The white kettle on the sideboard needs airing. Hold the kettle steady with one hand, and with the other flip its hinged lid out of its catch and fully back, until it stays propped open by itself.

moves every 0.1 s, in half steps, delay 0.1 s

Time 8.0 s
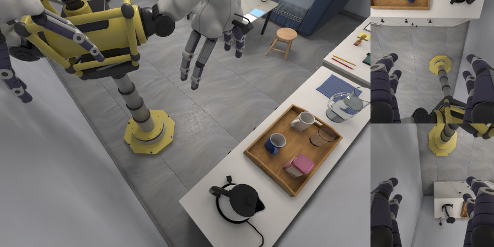C561 R398585349500600500576500565202t529383735i529616735m471616735r471384735e292504402 L518612378500600500424500435202t529617735i529383734m471383734r471617734e555540489

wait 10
Re494504485
Re482512461
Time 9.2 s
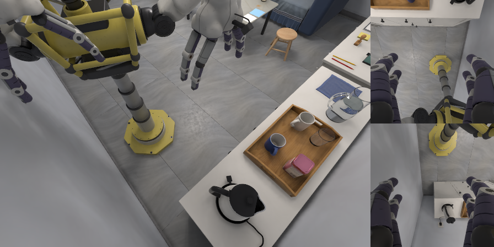C561 R398585349500600500576500565202t529383735i529616735m471616735r471384735e292504402 L518612378500600500424500435202t529617735i529383734m471383734r471617734e555540489

Re476518447
Re476522440
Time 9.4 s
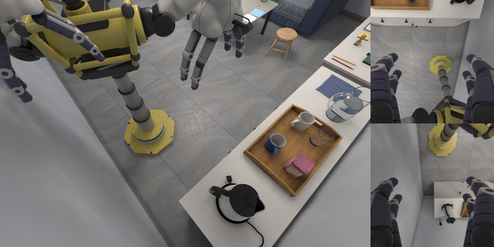C561 R398585349500600500576500565202t529383735i529616735m471616735r471384735e291505398 L518612378500600500424500435202t529617735i529383734m471383734r471617734e555540489

R497500497500500500500
hold
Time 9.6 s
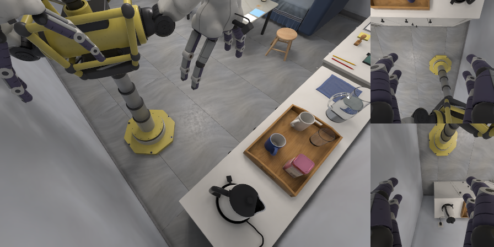C561 R398585349500600500576500565202t529383735i529616735m471616735r471384735e290505397 L518612378500600500424500435202t529617735i529383734m471383734r471617734e555540489

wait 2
R499500498
hold
R505504496498500501500
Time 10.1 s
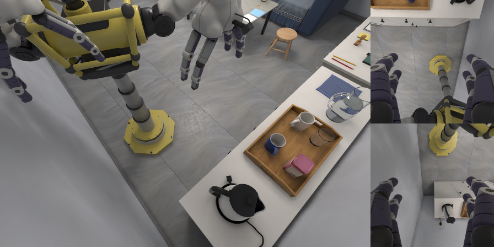C561 R398585349500600500576500565202t529383735i529616735m471616735r471384735e290505397 L518612378500600500424500435202t529617735i529383734m471383734r471617734e555540489

R517512493497500503500e521506488
R536520489494500508500e540512474
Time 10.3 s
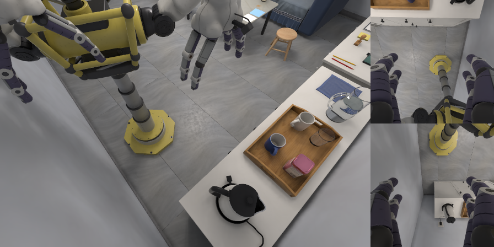C561 R399586349500600499576501565202t529383735i529616735m471616735r471384735e291505397 L518612378500600500424500435202t529617735i529383734m471383734r471617734e555540489

R554530486490500509500e561516466
R571540486488500510500e574522462
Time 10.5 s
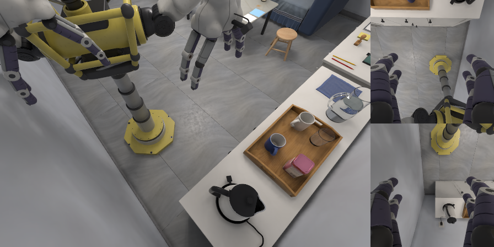C561 R403588347497600496576505565202t529383735i529616735m471616735r471384735e295506395 L518612378500600500424500435202t529617735i529383734m471383734r471617734e555540489

R580546487486498510500e583530457
R586548489486498508500e585536456
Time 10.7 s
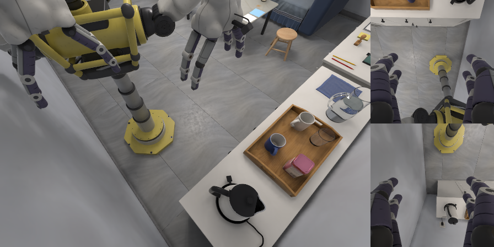C561 R411592346492599492575511565202t529383735i529616735m471616735r471384735e303509391 L518612378500600500424500435202t529617735i529383734m471383734r471617734e555540489

R590548495487498504500e582538459
R583544499488498501500e569536465
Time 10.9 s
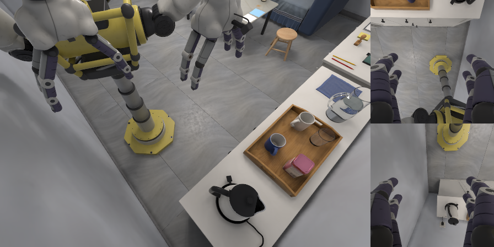C561 R420597344489599487575517564202t529383735i529616735m471616735r471383735e313513386 L518612377500600500424500435202t529617735i529383734m471383734r471617734e555540489

R571540502489498499500e560534470
R555530503491498498500e541526478
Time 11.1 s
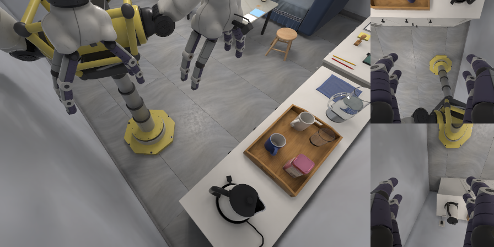C561 R429602344487598483574521564202t529383735i529616735m471616735r471383735e322517382 L518612378500600500424500435202t529617735i529383734m471383734r471617734e555540489

R534518503e521516486
R515508502497498497500e504506493
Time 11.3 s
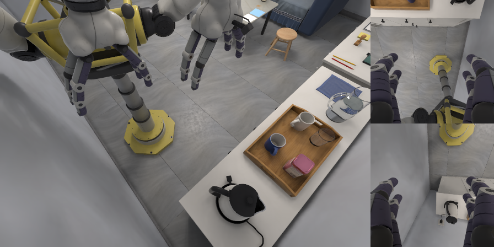C561 R434605345487597481574523564202t529383735i529616735m471616735r471383735e328520380 L518612378500600500424500435202t529617735i529383734m471383734r471617734e555540489

R502502501
hold
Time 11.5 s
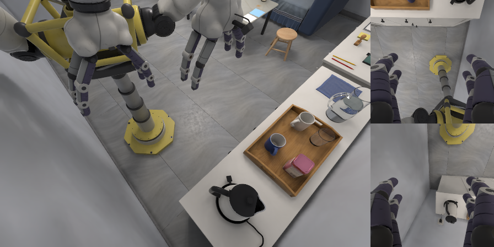C561 R435605344487597480573523564202t529383735i529616735m471616735r471383735e329521379 L518612378500600500424500435202t529617735i529383734m471383734r471617734e555540489

hold
hold
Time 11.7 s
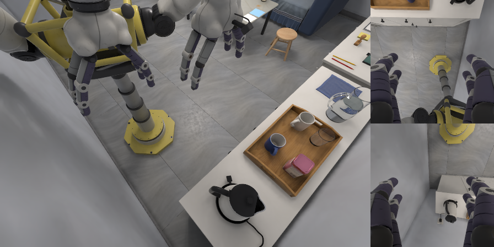C561 R435605345488597480573523564202t529383735i529616735m471616735r471383735e329521379 L518612378500600500424500435202t529617735i529383734m471383734r471617734e555540489

Re497504488
R500500500e495512474
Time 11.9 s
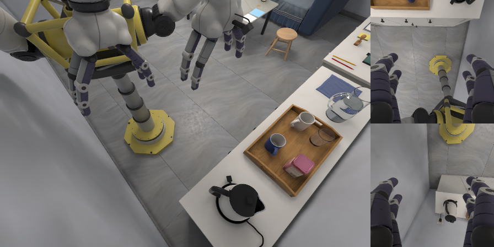C561 R435605345488597480573522564202t529383735i529616735m471616735r471383735e328521379 L518612378500600500424500435202t529617735i529383734m471383734r471617734e555540489

Re496520466
Re496524464
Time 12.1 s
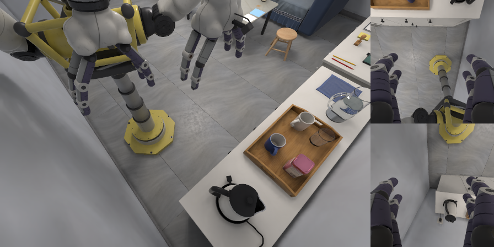C561 R435605345488597479574522564202t529383735i529616735m471616735r471383735e328522377 L518612378500600500424500435202t529617735i529383734m471383734r471617734e555540489

R503506497t500512500i500488500m500488500r500512500 L507498502498498501500t500488500i500512500m500512500r500488500
R508512493e507514481 L515494508494496502500
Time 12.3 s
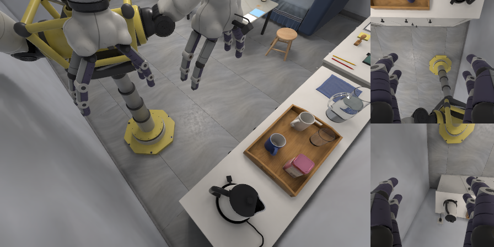C561 R435605345489597480574522564202t529384735i529616735m471616735r471384735e327524373 L518612377500600500424500435202t529616735i529384735m471384735r471616735e555540489

R518522489500500500500t500510500i500489500m500489500r500511500 L530490518491492505500t500490500i500511500m500511500r500489500
R526534482499500498500t500506499i500497499m500497499 L547488526488486508500t500494500i500511500m500511500r500489500
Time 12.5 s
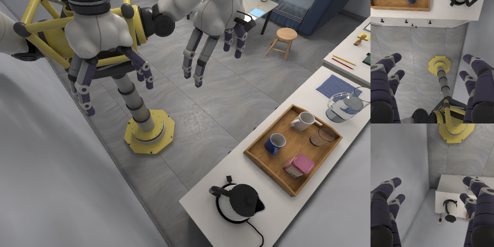C561 R436607344489597480574522564185t529395735i529605735m471605735r471395735e328526371 L520611379499600497426498433185t529606735i529395735m471395735r471605735e556542491

R533544478t500504500i500496500m500496500r500504500 L558490529484484511500t500495500i500511500m500511500r500489500
R536548475499500496500t500499501i500492501m500492501r500508501 L563496531482482511500t500494500i500511500m500511500r500489500
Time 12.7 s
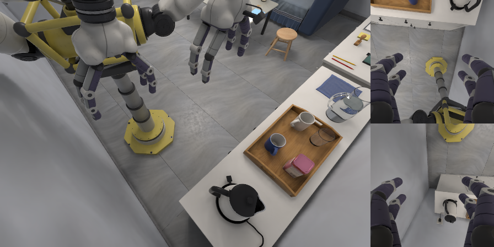C561 R439611341489597480574521564178t529398735i529603735m471603735r471398735e330528369 L526609381496600492430491429175t529602735i529401735m471401735r471599735e560547497

R538550472t500499500i500498500m500498500r500502500 L563502531481482512500t500493500i500511500m500511500r500489500
R534546473497500497500t500504501i500492501m500492501r500507501 L554512520483484513500t500492500i500511500m500511500r500489500
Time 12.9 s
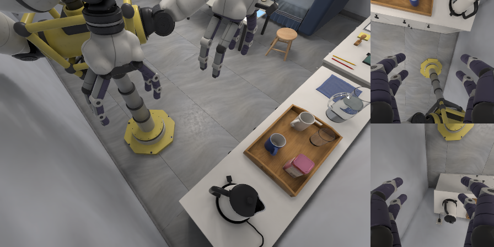C561 R443616339490597480574521564175t529397735i529598735m471598735r471402735e333531367 L532609384492598484436482426165t529598735i529408735m471408735r471592735e566558505

R533542476496500495500t500514501i500482502m500482502r500517502 L546522509487486514500t500492500i500511500m500511500r500489500
R529538477t500501499i500503499m500503499r500497499e516524483 L541526505491488513500t500492500i500511500m500511500r500489500
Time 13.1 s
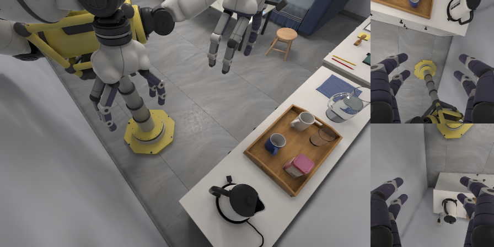C561 R447621336491597479574521564169t529401735i529595736m471595736r471405736e337534366 L538610386487596476441473424152t529592735i529415735m471415735r471585735e572573511

R521532479497500497500t500496499e511530474 L529524498493492510500t500491500i500511500m500511500r500489500
R518522484497498497500e504528472 L520522490495494506500t500491500i500512500m500512500r500488500
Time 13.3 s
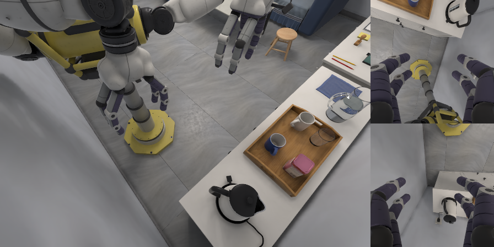C561 R450626333492597479574520564162t529404735i529592736m471592736r471408736e339536364 L541613386482594471446466423140t529587735i529422735m471422735r471578735e577585512

R513516488497498497500e501524475 L513522486497496505500t500491500i500512500m500512500r500488500
R509516489e501524475 L508520485497496505500t500491500i500512500m500512500r500488500
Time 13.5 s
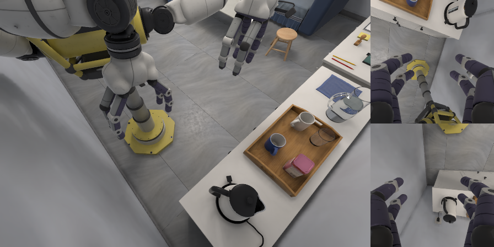C561 R452627332493597478574520564174t529400735i529599734m471599734r471401735e340540361 L543615384480593469449463422127t529581735i529429735m471429735r471571735e580594511

R514520490499500496500e503526474 L511524486498496507500t500490500i500512500m500512500r500488500
R518518489e505522482 L514524485496496507500t500490500i500512500m500512500r500488500e513550486
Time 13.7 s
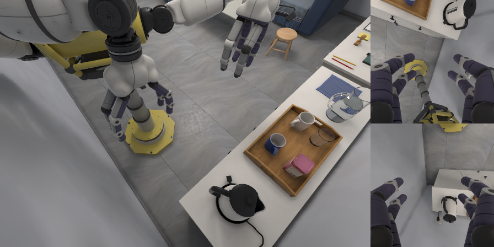C561 R453629331494597477574520564174t529400735i529600734m471600734r471400735e341542358 L544617382478592467451461422113t529575735i529436735m471436735r471564735e582599510

R515520487e507520488 L511522482496498507500t500490500i500512500m500512500r500488500e510544491
R524530481497498497500e510540470 L505534461495498512500t500489500i500512494m500512494r500488494e510540483
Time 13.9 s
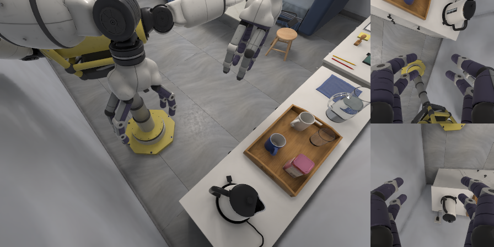C561 R455631329494597477575519564174t529400735i529600734m471600734r471400735e341545356 L545620381475590465453457423099t529568735i529444735m471444735r471556735e583606508

R537550470496496493500e515554464 L501552431494498516500t500488500i500512487m500512487r500488487e515550464
R538552466496498493500e514542475 L499552425496498514500t500488500i500512479m500512479r500488479
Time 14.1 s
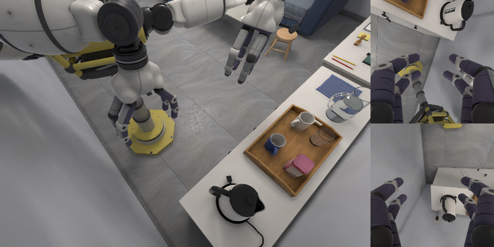C561 R457635328496597476574519564174t529400735i529600734m471600734r471400735e343549353 L545623376471588463456454423083t529561735i529452731m471452731r471547731e584610507

R530538475496498495500e511532482 L498536442496500509500t500488495i500511482m500511482r500489482e520598417
R523522485496498495500e505530480 L492518457497500505500t500487487i500510490m500510490r500490490e514586419
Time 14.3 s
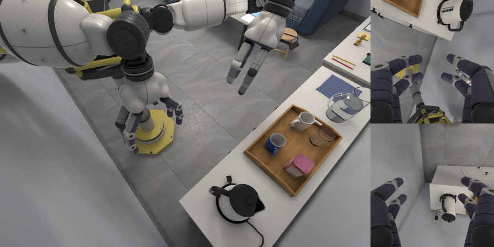C561 R462641323498597475574518564174t529400735i529600734m471600734r471400735e345554351 L545629368466586463459451423067t529553735i529461717m471461717r471539717e586617500

R518522489498498492500e501534475 L486514460499500504500t500489483i500503496m500503496r500497496e507558431
R521526479498498492500e500528479 L488520453499502504500t500488482i500504499m500504499r500496499
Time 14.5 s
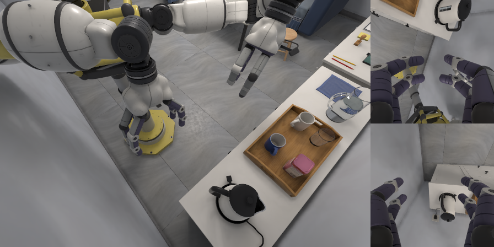C561 R464642322499597475574518565174t529400735i529600734m471600734r471400735e347558349 L544630364464585462460449424052t529544726i529467711m471467711r471533711e588627491

R530536473496496493500e506526486 L485526440501502504500t500490488
R537544470495496491500e509548474 L478530423502502506500t500492494
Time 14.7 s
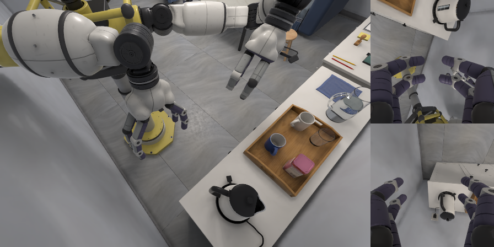C561 R467646320502597474574516566175t529400735i529600734m471600734r471400735e347561347 L543633358462584462460448424043t529536714i529468710m471468710r471532710e588632485

R544552464495496489500e509562468 L469532409504504505500t500503505i500505498m500505498r500495498
R548558457494494487500 L463534396504506505500t500504502i500501500m500501500r500500501
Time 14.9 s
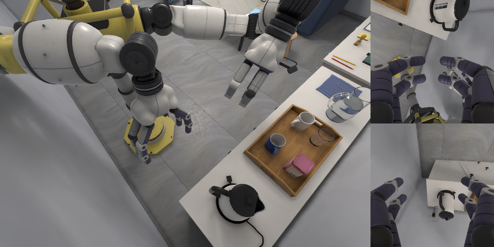C561 R471650316505596473573515566175t529400735i529600734m471600734r471400735e349565345 L540636350459584463461448424037t529531711i529469710m471469710r471530710e588639474

R550558456494494485500e506560471 L461532397505504503500t500498498i500499500m500499500r500501500
R551556460491492484500e503568468 L458528398506504500500i500498501m500498501r500502501e473514387
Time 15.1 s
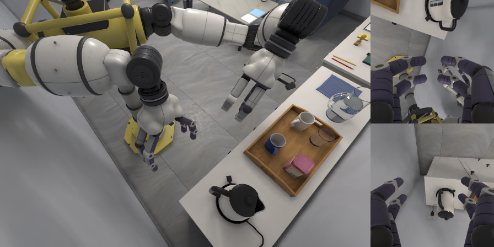C561 R476657311508595471573514567175t529400735i529600734m471600734r471400735e351572342 L536640339456584467460449424039t529535714i529471710m471471710r471529710e586645459

R552558456491492482500 L457528394505502496500e474494395
R549554454491492482500 L459528395507502494500e473482406
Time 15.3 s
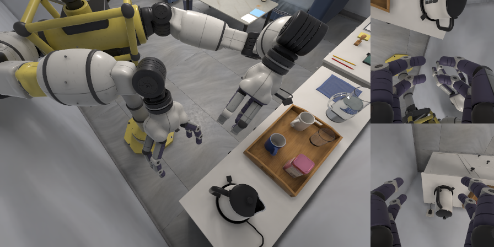C561 R482663307513594470571512569175t529400735i529600734m471600734r471400735e353580339 L532643328456585471459451423036t529531711i529470710m471470710r471530710e583647446

R552554456491490482500e496548478 L460528397507502494500e469478403
R553552453490490480500e494570473 L461528395508500491500e465462408
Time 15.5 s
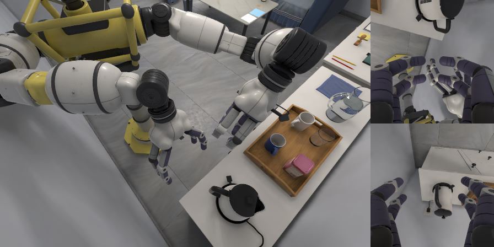C561 R488668302519593468570510571175t529400735i529600734m471600734r471400735e354585338 L527646317456586475456455422036t529531711i529470710m471470710r471530710e579645434

R553556453492490479500e492574471 L467536393509498487500e462462407
R553554453489490478500e491560478 L472536389510498485500e454450407
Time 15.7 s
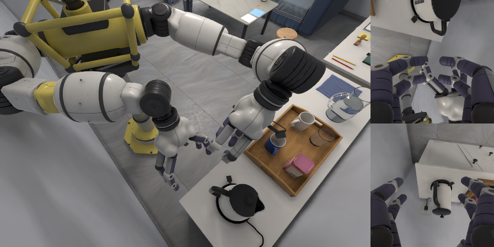C561 R494674297525591467568508573175t529400735i529600734m471600734r471400735e355592336 L523649306459589480454461420036t529531711i529470710m471470710r471530710e575642423

R553550453489490476500 L485538392511496482500e448442407
R554550455489488476500 L500538394512494476500e443432411
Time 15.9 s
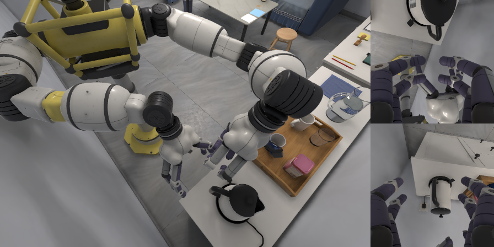C561 R499679292532588465566506575175t529400735i529600734m471600734r471400735e356599335 L521653295463592485452468418036t529531711i529470710m471470710r471530710e569636411

R555550453489488476500 L522540398512490471500e437430414
R554550455489488476500 L543540406511486468500e434430423
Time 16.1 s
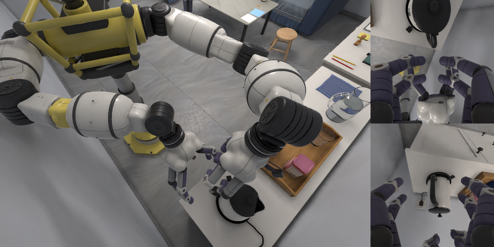C561 R506685287539585464563504578175t529400735i529600734m471600734r471400735e356604334 L522658284471595492451477416036t529531711i529470710m471470710r471530710e562629400

R552542458486488475500 L561530422507484467500e440442436
R545538462489490476500e487568485 L567520443506486469500e449458452
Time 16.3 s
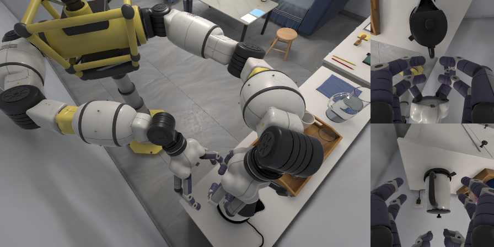C561 R512690282546581463560502580175t529400735i529600734m471600734r471400735e357611333 L527662275481598497453488413036t529531711i529470710m471470710r471530711e553621390

R538526466490492480500e486564487 L564508461501488475500
R530528475493492483500 L557506473500490477500
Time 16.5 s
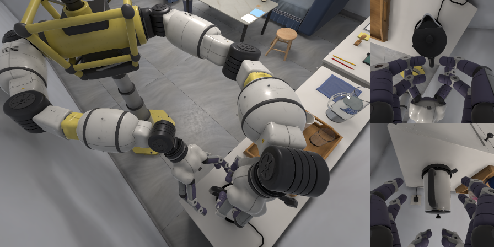C561 R517693278553576463557500582175t529400735i529600734m471600734r471400735e357617332 L534664269489599500456495410036t529531711i529470710m471470710r471530711e546616383

R524518483492494488500 L543506483499492482500
R513510488495498491500 L530502489499494488500
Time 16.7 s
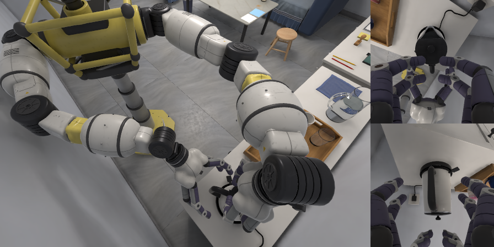C561 R520696276557573463555500584175t529400735i529600734m471600734r471400735e357624332 L540664267495600501458499409036t529531711i529470710m471470710r471530711e542613380

R507504494496500493500e490526495 L515500496498496492500
Re494516495 L508500498
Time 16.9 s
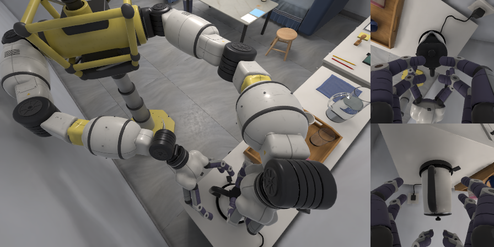C561 R521696275559571462554499584175t529400735i529600734m471600734r471400735e357626332 L542664266498600501460500408036t529531711i529470710m471470710r471530711e540612379

hold
hold
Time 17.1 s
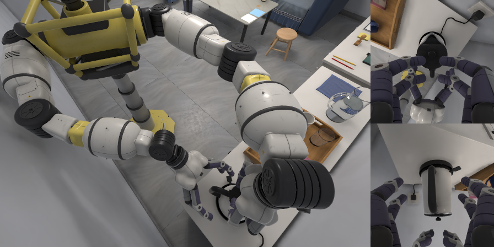C561 R521697275560570462554499584175t529400735i529600734m471600734r471400735e356628332 L543665266500600501461500408036t529531711i529470710m471470710r471530711e541612379

L499502502
Re498512499
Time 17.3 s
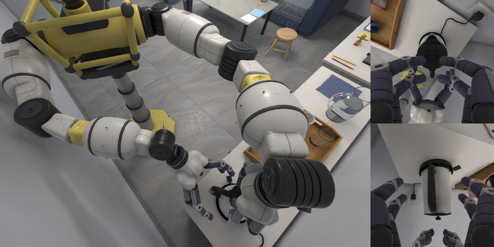C561 R521697275560570462554499584175t529400735i529600734m471600734r471400735e356628332 L543664266500600500461500408036t529531711i529470710m471470710r471530711e541612379

Re496526499
Re500532500
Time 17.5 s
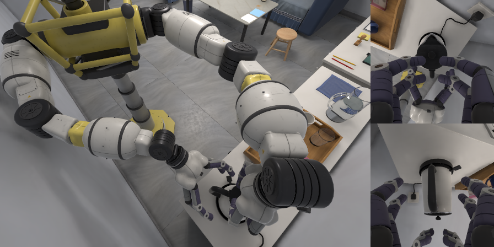C561 R521697275560570462554500584175t529400735i529600734m471600734r471400735e356628332 L543665266500600500461500408036t529531711i529470710m471470710r471530711e541612379

Re496532501
R508504498499498496500
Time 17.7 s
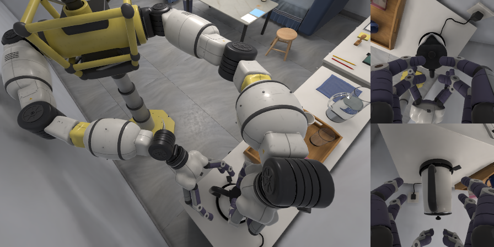C561 R521696275560570462554500584175t529400735i529600734m471600734r471400735e356632332 L543664266500600500461500408036t529531711i529470710m471470710r471530711e541612379

R517506493495498491500 L502502499
R526508490491498484500 L500504500
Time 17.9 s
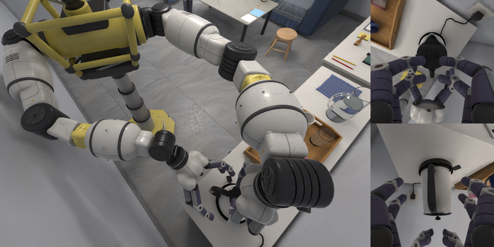C561 R522697274561569462553499585175t529400735i529600734m471600734r471400735e356635332 L543665266500600500461500408036t529531711i529470710m471470710r471530711e541612379

R538510489485496477500 L500504500
R544514485483494472500 L500506500
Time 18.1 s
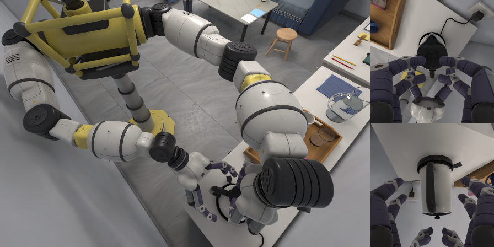C561 R526697273566564460552499585175t529400735i529600734m471600734r471400735e356637332 L543665266500600500461500408036t529531711i529470710m471470710r471530711e541612379

R544514485483494470500t500505500i500497500m500497500r500502500 L502508499
R541512484483494470500t500508500i500489500m500489500r500511500 L502508499
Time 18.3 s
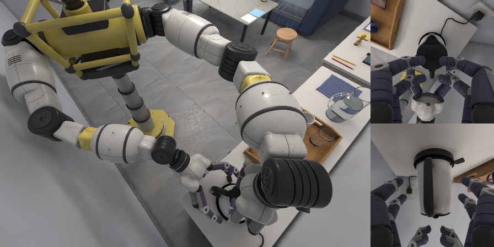C561 R531698271572555459550499586174t529400735i529600734m471600734r471400735e356641333 L543666266500600500461500408036t529531711i529470710m471470710r471530711e541613379

R539510484483494470500t500506500i500494500m500494500 L500508500
R533510486483494472500t500502500i500494500m500494500r500505500 L500510500
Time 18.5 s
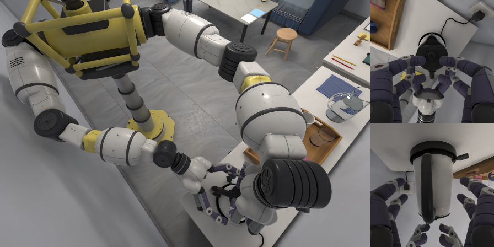C561 R536699270578546458548499588162t529406735i529593734m471593734r471406735e356647334 L543667266500600500461500408036t529531711i529470710m471470710r471530711e542613379

R528510490486494475500i500497500m500497500r500503500 L502514499
R522506489488496481500t500501500e510580533 L502514499
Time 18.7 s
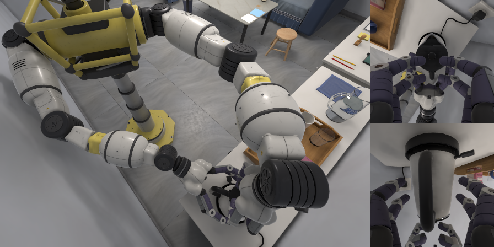C561 R539699268583536457546499589159t529407735i529592734m471592734r471409735e357653336 L543668266500600500461500408036t529531711i529470710m471470710r471530711e542614380

R516506491489498482500t500505500i500496500m500496500r500504500e510574533 L502516501
R510506493492500486500t500512500i500487500m500487500r500512500e508562529 L502516499
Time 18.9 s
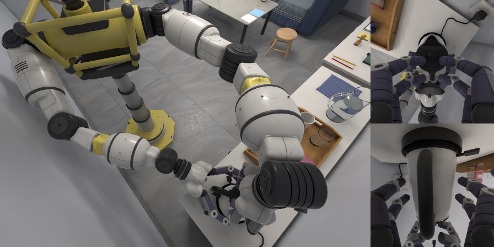C561 R542700267586530458544500590157t529407735i529590734m471590734r471411734e358659338 L543669266500600500460500408036t529531711i529470710m471470710r471530711e542615380

R507504496t500511500i500487500m500487500r500512500e507548525 L502518499
R504504499498500494500t500509500i500487500m500487500r500512500 L500520500
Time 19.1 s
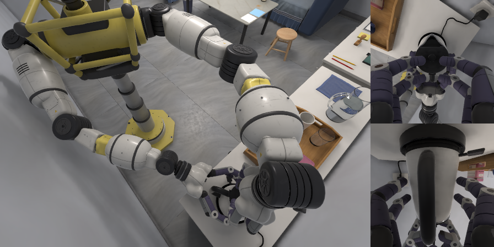C561 R543700266587526458544500590141t529415735i529582734m471582734r471418734e359664341 L544671266500600500460500408036t529531711i529470710m471470710r471530711e542616380

Rt500506499i500500501m500488500r500512500 L502520501498502499500
Rt500505499m500494500r500505500 L502518499
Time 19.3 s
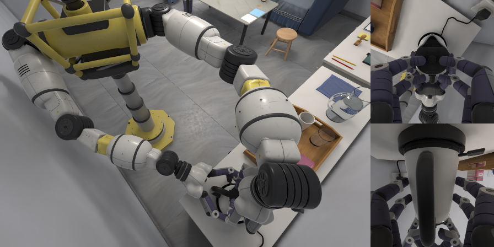C561 R543700266587524458543500590133t529420735i529579734m471575734r471425734e359667342 L544673266500600500460500408036t529531711i529470710m471470710r471530711e543617380

Rt500496500i500495500m500497500 L502516499500500500500
R500500500t500503501i500480500m500484500r500513500 L502512499
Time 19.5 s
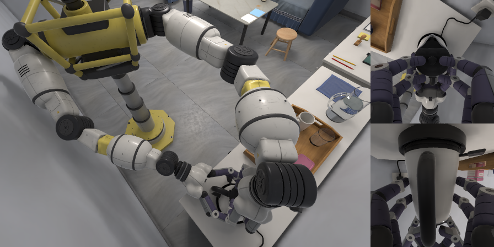C561 R543700266587524458543500590134t529422734i529581735m471574734r471427734e359668342 L544675266501600499460500408036t529531711i529470710m471470710r471530711e544618381

Rt500513501i500468498m500472498r500526498 L500508500
Rt500520500i500465497m500467497r500534497
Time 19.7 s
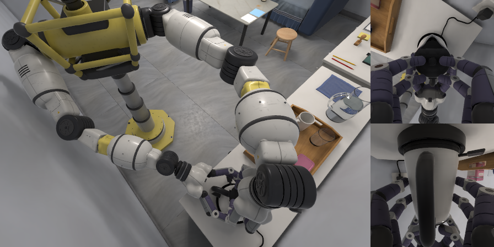C561 R543700267587524458544500590131t529420735i529577735m471572734r471426734e359668343 L544676266500600500460500408036t529531711i529470710m471470710r471530711e544619381

hold
hold
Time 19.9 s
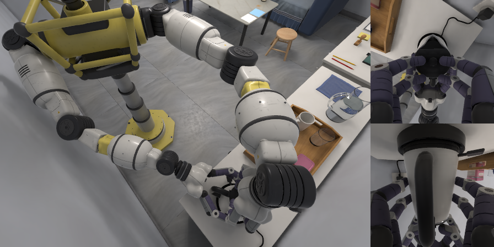C561 R543700267587524458544500590130t529421735i529576735m471571734r471426734e359668343 L544677266500600500460500408036t529531711i529470710m471470710r471530711e544619381

R499500498
hold
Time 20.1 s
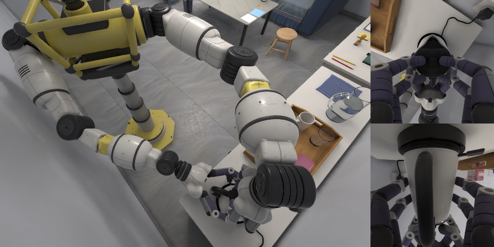C561 R543700266587524458544500590130t529421735i529576735m471571734r471427734e359668343 L544677266500600500460500408036t529531711i529470710m471470710r471530711e544619381

L498502499
L496506501
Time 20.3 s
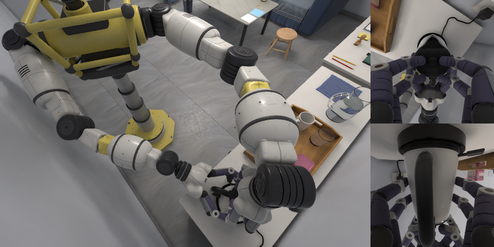C561 R543700266587524458544500590130t529421735i529576735m471571734r471427734e359668343 L544677266500600500460500408036t529531711i529470710m471470710r471530711e544619381

L494510502
L498510501
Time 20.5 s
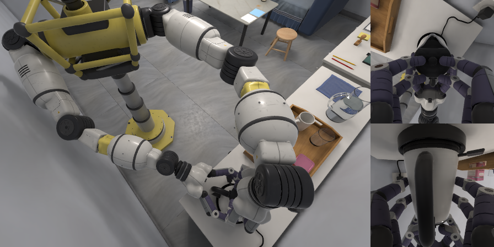C561 R543700266587524458544500590130t529421735i529576735m471571734r471426734e359668343 L544677266500600500460500408036t529531711i529470710m471470710r471530711e544619381

L500510500
L500510500
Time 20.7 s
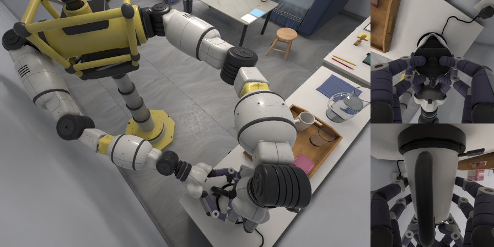C561 R543700266587524458544500590130t529421735i529576735m471571734r471426734e359668343 L543678266500600500460500408035t529530710i529470710m471470710r471530711e544620381

L500500500
hold
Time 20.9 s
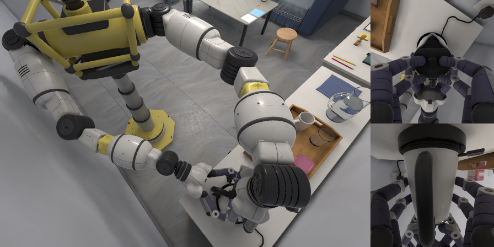C561 R543700266587524458544500590130t529421735i529576735m471571734r471426734e359668343 L543679266500600499460500408035t529530710i529470710m471470710r471530711e545620381

hold
hold
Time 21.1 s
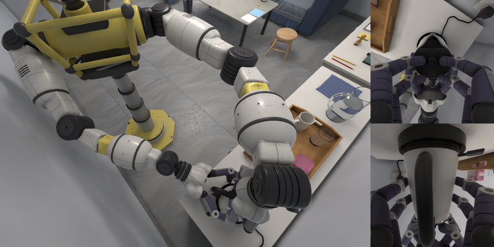C561 R543700266587524458544500590129t529421735i529576735m471571734r471426734e359668343 L543678266500600500460500408036t529530710i529470710m471470710r471530711e544620381

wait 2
Lt500495500i500505500m500505500r500495500
hold
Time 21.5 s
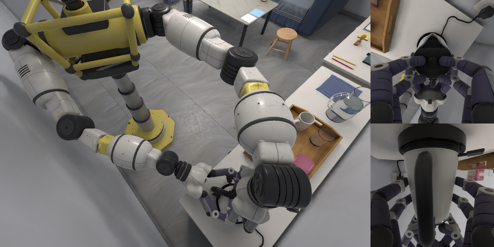C561 R543700266587524458544500590129t529421735i529576735m471571734r471426734e359668343 L543678266500600500460500408035t529530710i529470710m471470710r471530711e544620381

Li500505500m500505500r500495500
Lt500498500i500505500m500505500r500495500
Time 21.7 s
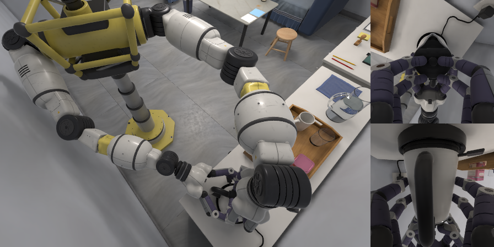C561 R543700266587524458544500590129t529421735i529576735m471571734r471426734e359668343 L543678266500600500460500408027t529526710i529474710m471474710r471526711e544620381

Lt500498500i500505500m500505500r500495500
Lt500497500i500505500m500505500r500495500
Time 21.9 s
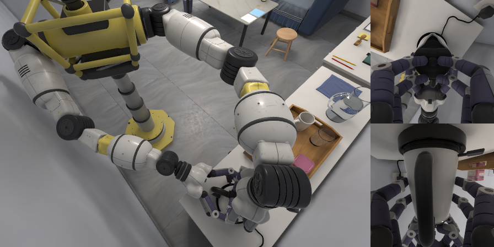C561 R543700266587524458544500590129t529421735i529576735m471571734r471426735e359668343 L543678266500600500460500408024t529525710i529476710m471476710r471524711e544620381

Lt500502500i500505500m500505500r500495500
Li500499500m500505500r500495500
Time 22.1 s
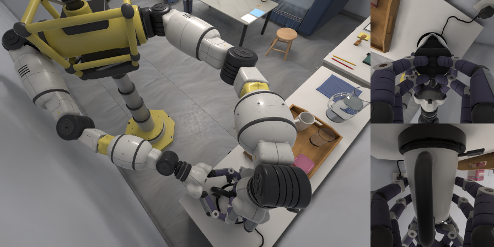C561 R543700266587524458544500590129t529421735i529576735m471571734r471426735e359668343 L543678266500600500460500408021t529524710i529478710m471479710r471521711e544620381

Lm500505500r500495500
Lm500505500r500495500
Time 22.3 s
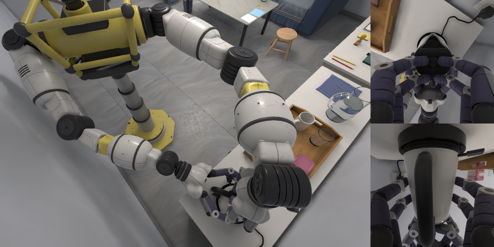C561 R543700266587524458544500590129t529421735i529576735m471571734r471426735e359668343 L543678266500600500460500408023t529527710i529478710m471483710r471517711e544620381

Lt500501501m500505500r500495500
L500500500m500505500r500495500
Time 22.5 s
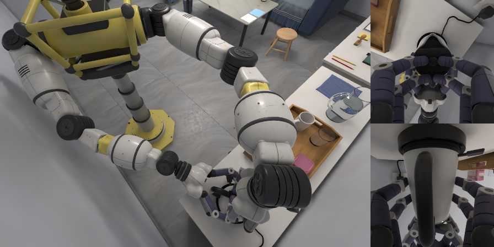C561 R543700266587524458544500590129t529421735i529576735m471571734r471426735e359668343 L543678266500600500460500408024t529527710i529477710m471486710r471515711e544620381

Lm500505500r500495500
Lt500493499i500507498m500506497r500494497
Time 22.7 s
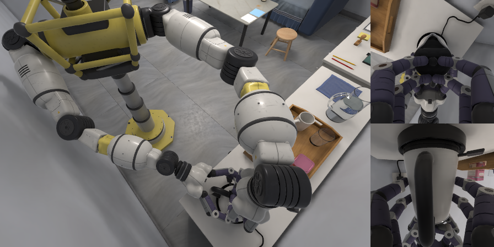C561 R543700266587524457544500590129t529421735i529576735m471571734r471426735e359668343 L543678266500600500460500408024t529527710i529477710m471488711r471512711e544620381

Lt500488496i500514493m500512492r500488492
Lt500485493i500520490m500518488r500482488
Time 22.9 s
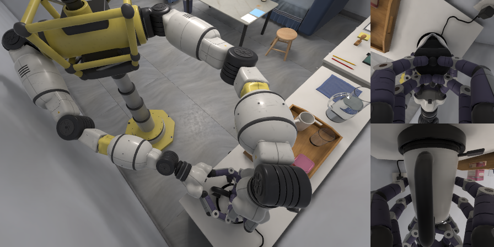C561 R543700266587524457544500590129t529421735i529576735m471571734r471426735e359668343 L543678266500600500460500408020t529524710i529479710m471489710r471511710e544620381

hold
L498498501499498498500t500487494i500520490r500482490
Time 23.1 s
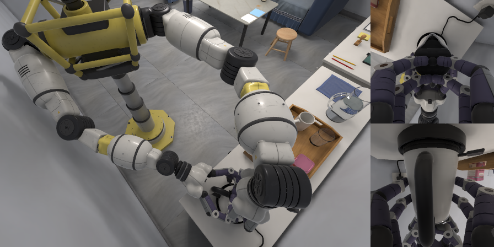C561 R543700266587524458544500590129t529421735i529576735m471571734r471426735e359668343 L543678266500600500460500408018t529522709i529479710m471490709r471510709e544620381

L497494503498498494500
L495490504497500488500
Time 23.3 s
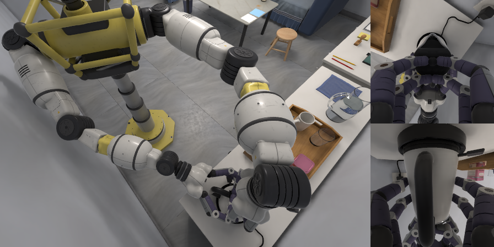C561 R543700266587524458544500590129t529421735i529576735m471571734r471426735e359668343 L543678266501600499461500408018t529522710i529479710m471490709r471510709e544620381

L493484504494500485500
L489478505492500479500
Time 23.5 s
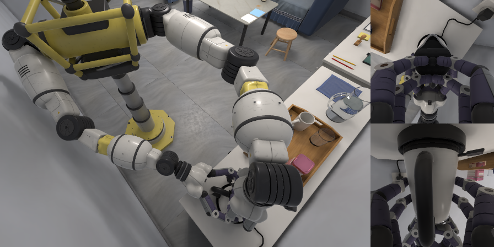C561 R543700266588524458544500590129t529421735i529576735m471571734r471426734e359668343 L543678266505600498461500408018t529522710i529479710m471490709r471510709e545620382

L485476506491500476500
L481478508490500472500t500489494i500517491m500515492r500485491
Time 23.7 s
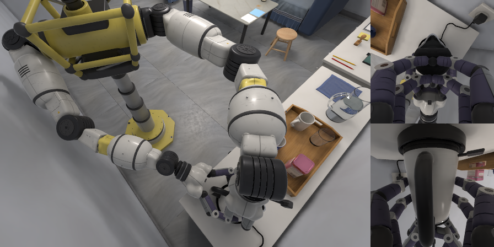C561 R543700266587524458544500590129t529421735i529576735m471571734r471426735e359669343 L542675266514599494461500408017t529522710i529479710m471490709r471510709e547619384

L479478508489500470500t500488494i500519490m500516491r500484491
L474478512489500468500t500487493m500517490r500483490
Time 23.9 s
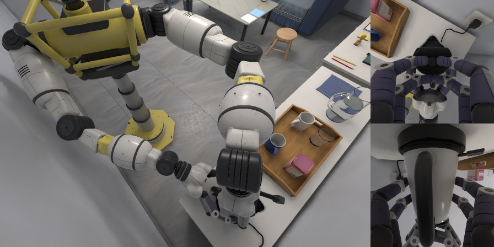C561 R543700266587524458544500590129t529421735i529576735m471571734r471426735e359668343 L541673267525596490461501408018t530522710i529479710m471490709r471510709e549618386

L470482513489500468500
L468486513489500470500t500487493
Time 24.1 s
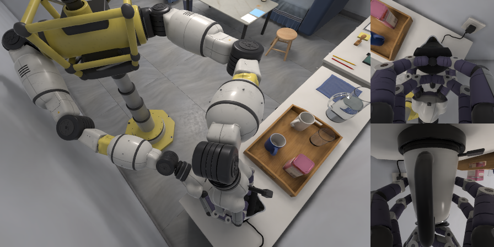C561 R543700266587524458544500590129t529421735i529576735m471571734r471426735e359668343 L539670268537592485461501408018t530522710i529479710m471490709r471510709e551617387

L468492513491498469500
L467496514491498469500
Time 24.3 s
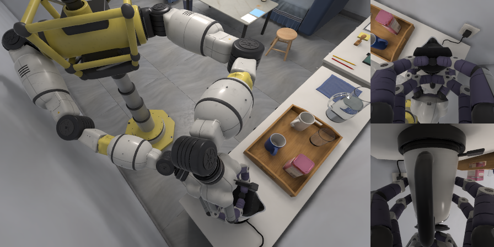C561 R543700266587524458544500590129t529421735i529576735m471571734r471426735e359668343 L536669269548586481461501408018t530522710i529479710m471490709r471510709e551616388

L464500513489498470500
L470504511490498474500
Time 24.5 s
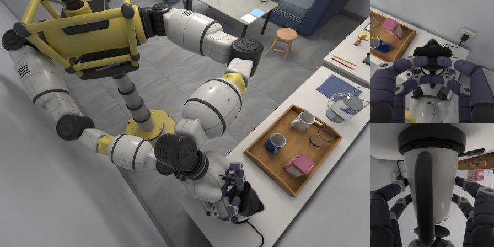C561 R543700266587524458544500590129t529421735i529576735m471571734r471426735e359669343 L533668270558578477462502408018t530522710i529479710m471490709r471510709e550615387

L476506509493498477500
L479508508497500482500
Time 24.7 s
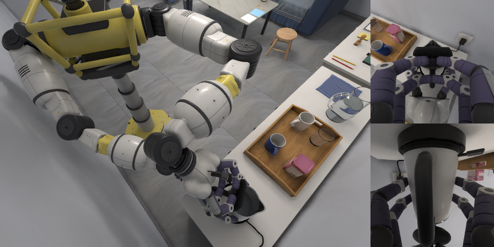C561 R543700266587524458544500590129t529421735i529576735m471571734r471426735e359669343 L530668271566571474462501407017t530522710i529479710m471490709r471510709e549615385

L485508506498500486500
L491508505497498490500
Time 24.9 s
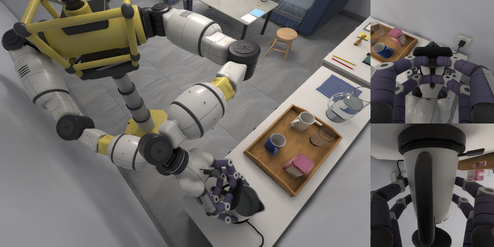C561 R543700266587524458544500590129t529421735i529576735m471571734r471426735e359669343 L529668272570565472462502408017t530522710i529479710m471490709r471510709e547616384

L494506502
L494504502502500499500
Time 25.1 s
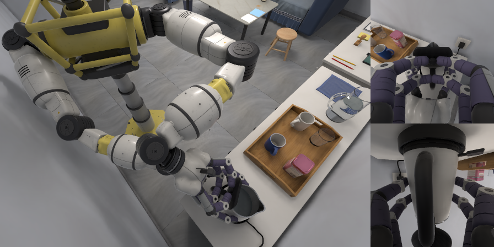C561 R543700266587524457544500590129t530421735i529576735m471571734r471426734e359669343 L528668272573562472463502407018t530522710i529479710m471490709r471510709e546616383

hold
hold
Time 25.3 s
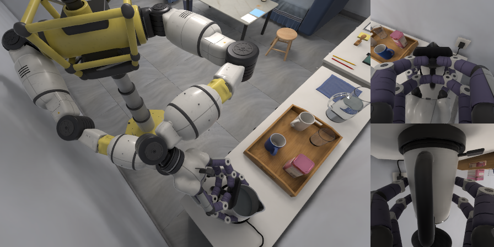C561 R543700266587523457544500590129t530421735i529576735m471571734r471426734e359669343 L528668272573562472462502407018t530522710i529479710m471490709r471510709e546616383

L500500500500500500500
hold
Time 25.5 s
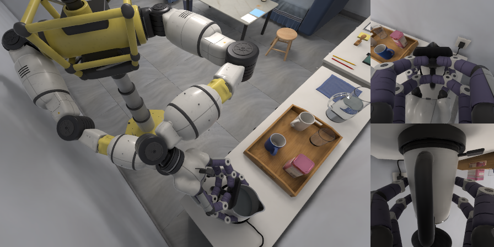C561 R542700266587523457544500590129t530421735i529576735m471571734r471426734e359670343 L528668272573562472462502407018t530522710i529479710m471490709r471510709e546616383

hold
hold
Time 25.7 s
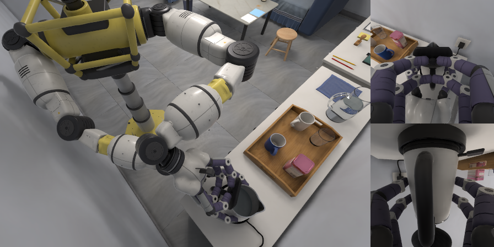C561 R543700266587523457544500590129t530421735i529576735m471571734r471426734e359670343 L528668272573562472462502407018t530522710i529479710m471490709r471510709e546616383

L500500500
hold
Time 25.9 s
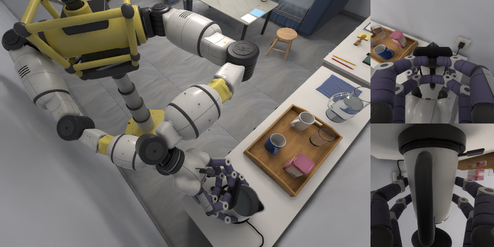C561 R543700266587523457544500590129t530421735i529576735m471571734r471426734e359669343 L528668272573562472462502407018t530522710i529479710m471490709r471510709e546616383

Lm500516490r500484490
hold
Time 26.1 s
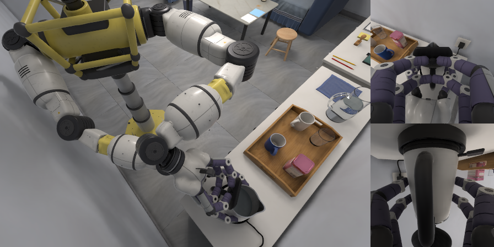C561 R543700266587523457544500590129t530421735i529576735m471571734r471426734e359669343 L528668272573562472462502407018t530522710i529479710m471490709r471510709e546616383

Lm500515490r500485490
Lt500493496i500510495m500507495r500493495
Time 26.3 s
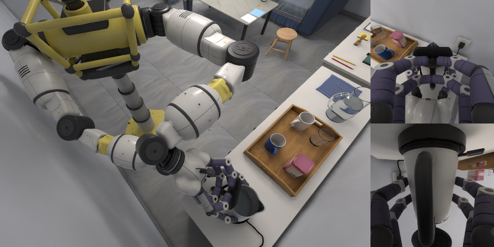C561 R543700266587524457544500590129t530421735i529576735m471571734r471426734e359669343 L528668272573562472462502407018t530522710i529479710m471490709r471510709e546616383

Lt500499500i500501500m500497500r500503500
Lt500502500i500498500m500494500r500506500
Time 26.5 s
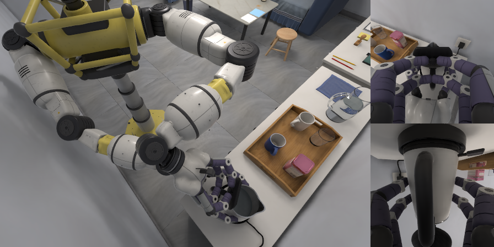C561 R543700266587524457544500590129t530421735i529576735m471571734r471426734e359669343 L528668272573562472462502407018t530522711i529479711m471490709r471510709e546616383

Lt500504500i500496500m500493501r500507501
Lt500509499i500491499m500483501r500517501
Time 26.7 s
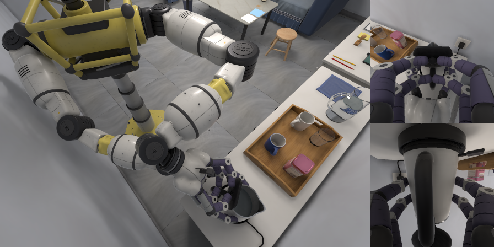C561 R543700266587524457544500590129t530421735i529576734m471571734r471426735e359669343 L528668272573562472462502407022t530524711i529477711m471486709r471514709e546616383

Li500491499r500515501
Lt500501500i500497500m500490501
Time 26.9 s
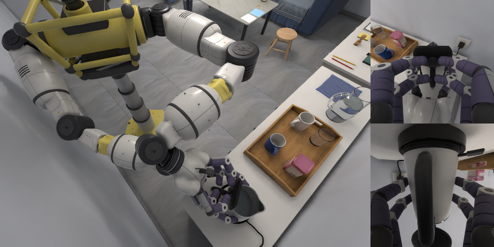C561 R543700266587524457544500590129t530421735i529576735m471571734r471426735e359669343 L528668272573562472462502407032t530530711i529472711m471477709r471523710e546616383

Lt500497500i500501500
Li500503500r500501500
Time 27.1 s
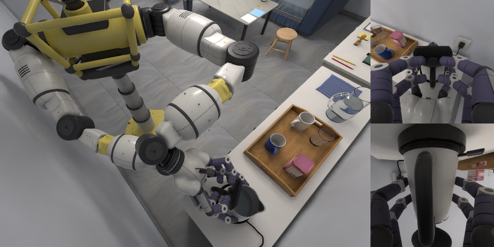C561 R543700266587524457544500590129t530421735i529576735m471571734r471426735e359669343 L528668272573562472462502407035t530530711i529470710m471471710r471529710e546616383

hold
Rt500509500i500484500m500484499r500518499 L496498501t500505500i500495500m500494500r500505500
Rt500501500i500500501m500500501r500500501 L490496503501498502500m500495500e495486497
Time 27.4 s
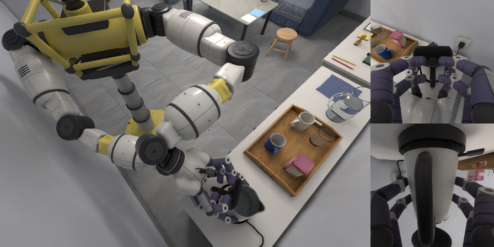C561 R543700266587524457544500590129t530421735i529576735m471571734r471426735e359669343 L528668272573562472462502407031t530528710i529472710m471471710r471530710e546616383

Rt500498500i500502500m500502500r500498500 L483488505504498505500e491466496
Rt500496500i500504500m500504500r500496500 L476476509504496507500r500501500e486450496
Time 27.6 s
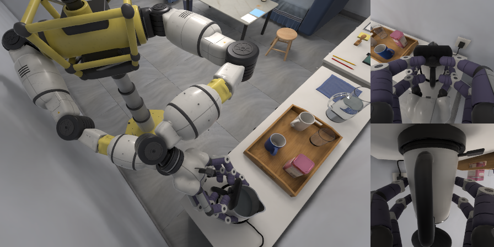C561 R543700266587524457544500590131t530420735i529577735m471571735r471425735e359669343 L527668272573563472463502407039t530532711i529468710m471467710r471533710e546615383

Rt500490500i500510500m500515500r500489500 L467466510505496511500e482440495
Rt500479499i500522499m500527499r500476499 L459460508506496513500e476428495
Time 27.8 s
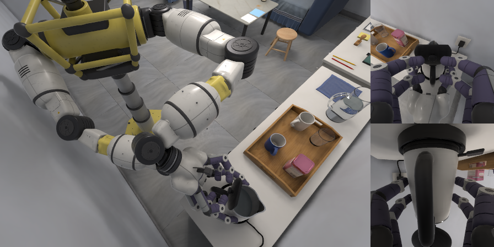C561 R543700266587524458544500590135t530418735i529579735m471574735r471423735e359669343 L525666273572564474464503407042t530534711i529467710m471466710r471534710e544610382

R496500501501502502500t500473500i500526500m500533500r500473500 L454456505506494515500e469422494
R490498503503504503500t500484500i500522499r500477499 L451454504507494517500e463416496
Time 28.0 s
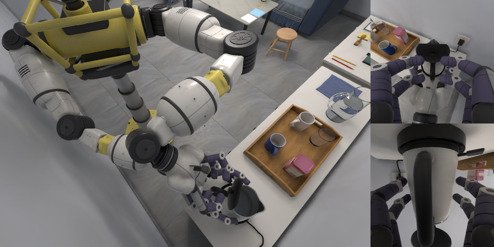C561 R543700266587524458544500590156t530407735i529589735m471587735r471412735e360668343 L521662274570568476465503406042t530534710i529466710m471466710r471534710e542602382

R484496509506506507500r500488500 L454460501507494517500e464424498
R477496513510510512500t500497500i500504500 L460466499506496515500e468438499
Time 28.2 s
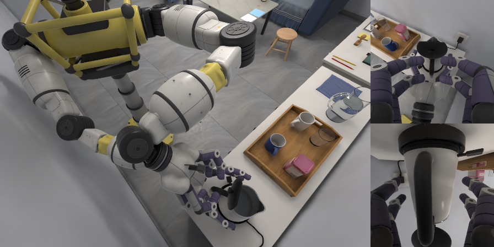C561 R542700267587525457545500589190t530390735i529606735m471608735r471394735e359669342 L515657275567572479467503406042t530534710i529466710m471466710r471534710e538594381

R468492520511514516500 L470478498503498512500e475454499
R459490522514518519500t500499500 L483486499502498508500e482466501
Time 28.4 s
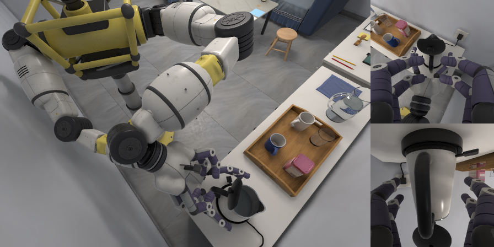C561 R540700268584529454548499588194t530390735i529610734m471610735r471389735e356669341 L510654275563575482468504405042t530534710i529466710m471466710r471534710e534587380

R453490526516518520500t500502500 L491494498e490482501
R450490529517520524500 L498496499
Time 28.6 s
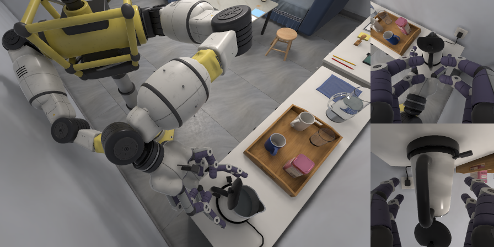C561 R535699270579537450554498584197t530388735i529610735m471610735r471389735e354668339 L508652275561577483469504405042t530534710i529466710m471466710r471534710e531583380

R448492530517520524500 L500498500501500502500
R451488533517520524500e508438483
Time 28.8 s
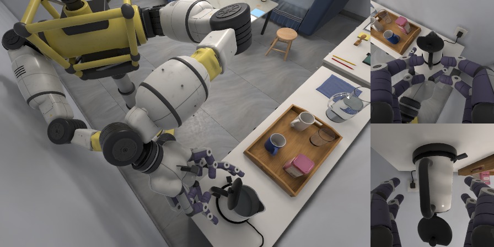C561 R529698273572545447560497580195t530390735i529610735m471610735r471389735e352666337 L508652275561577483469504405042t530534710i529466710m471466710r471534710e531582380

R456490527517518522500e511424482 L500500500
R461490524514514521500
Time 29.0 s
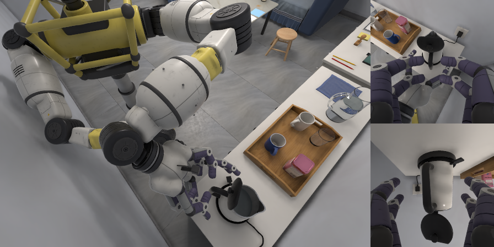C561 R523698276564553445566497575195t530390735i529610735m471610735r471390735e352662335 L508652275561578483469504405042t530534710i529466710m471466710r471534710e531582380

R470494519511510518500
R481494512508508512500
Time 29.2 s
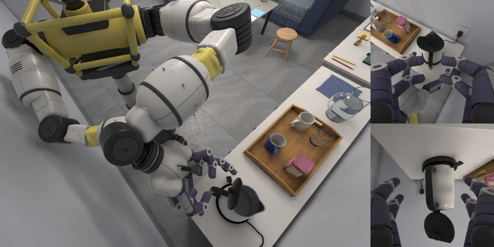C561 R518697279558560444571498571195t530390735i529610735m471610735r471390735e352656334 L508652275561578483469504405042t530534710i529466710m471466710r471534710e531582380

R491498505
R499500502504502505500
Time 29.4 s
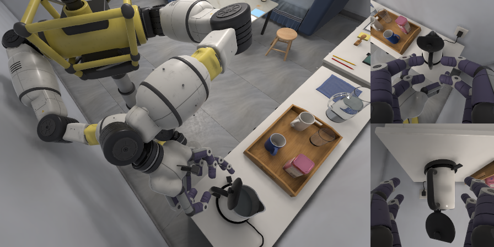C561 R516696280553563444573499569195t530390735i529610735m471610735r471390735e353654334 L508652275561578483469504405042t530534710i529466710m471466710r471534710e531582380

R500502500
R500500500
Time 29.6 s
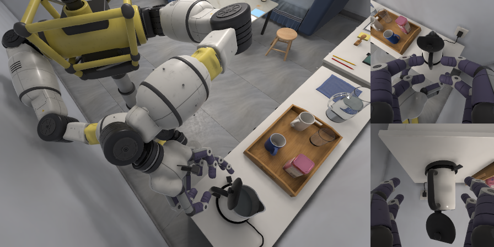C561 R515696280552565444573500568195t530390735i529610735m471610735r471390735e354653334 L508652275561578483469504405042t530534710i529466710m471466710r471534710e531582380

hold
hold
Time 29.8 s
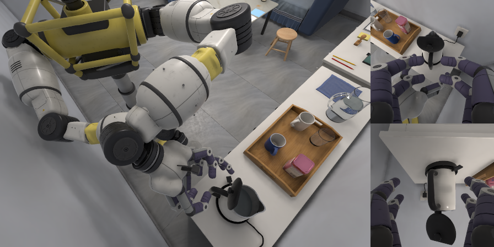C561 R515696280552565445573500568195t530390735i529610735m471610735r471390735e355653334 L508652275561578483469504405042t530534710i529466710m471466710r471534710e531582380

hold
hold
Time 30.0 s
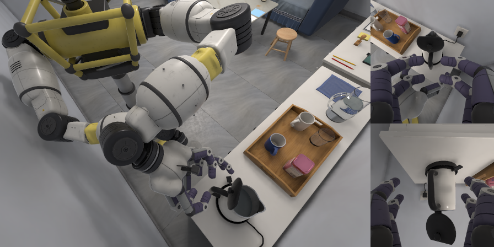C561 R515696280552565445573500568195t530390735i529610735m471610735r471390735e355653334 L508652275561578483469504405042t530534710i529466710m471466710r471534710e531582380

hold
hold
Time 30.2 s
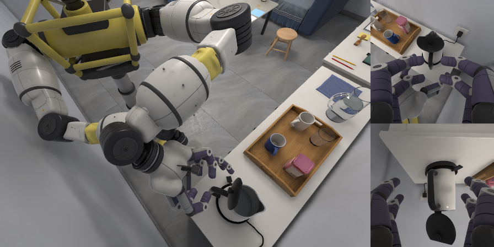C561 R515696280552565445573500568195t530390735i529610735m471610735r471390735e355653334 L508652275561578483469504405042t530534710i529466710m471466710r471534710e531582380

hold
hold
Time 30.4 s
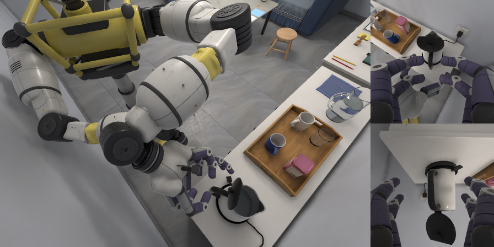C561 R515696280552565445573500568195t530390735i529610735m471610735r471390735e355653334 L508652275561578483469504405042t530534710i529466710m471466710r471534710e531582380

done
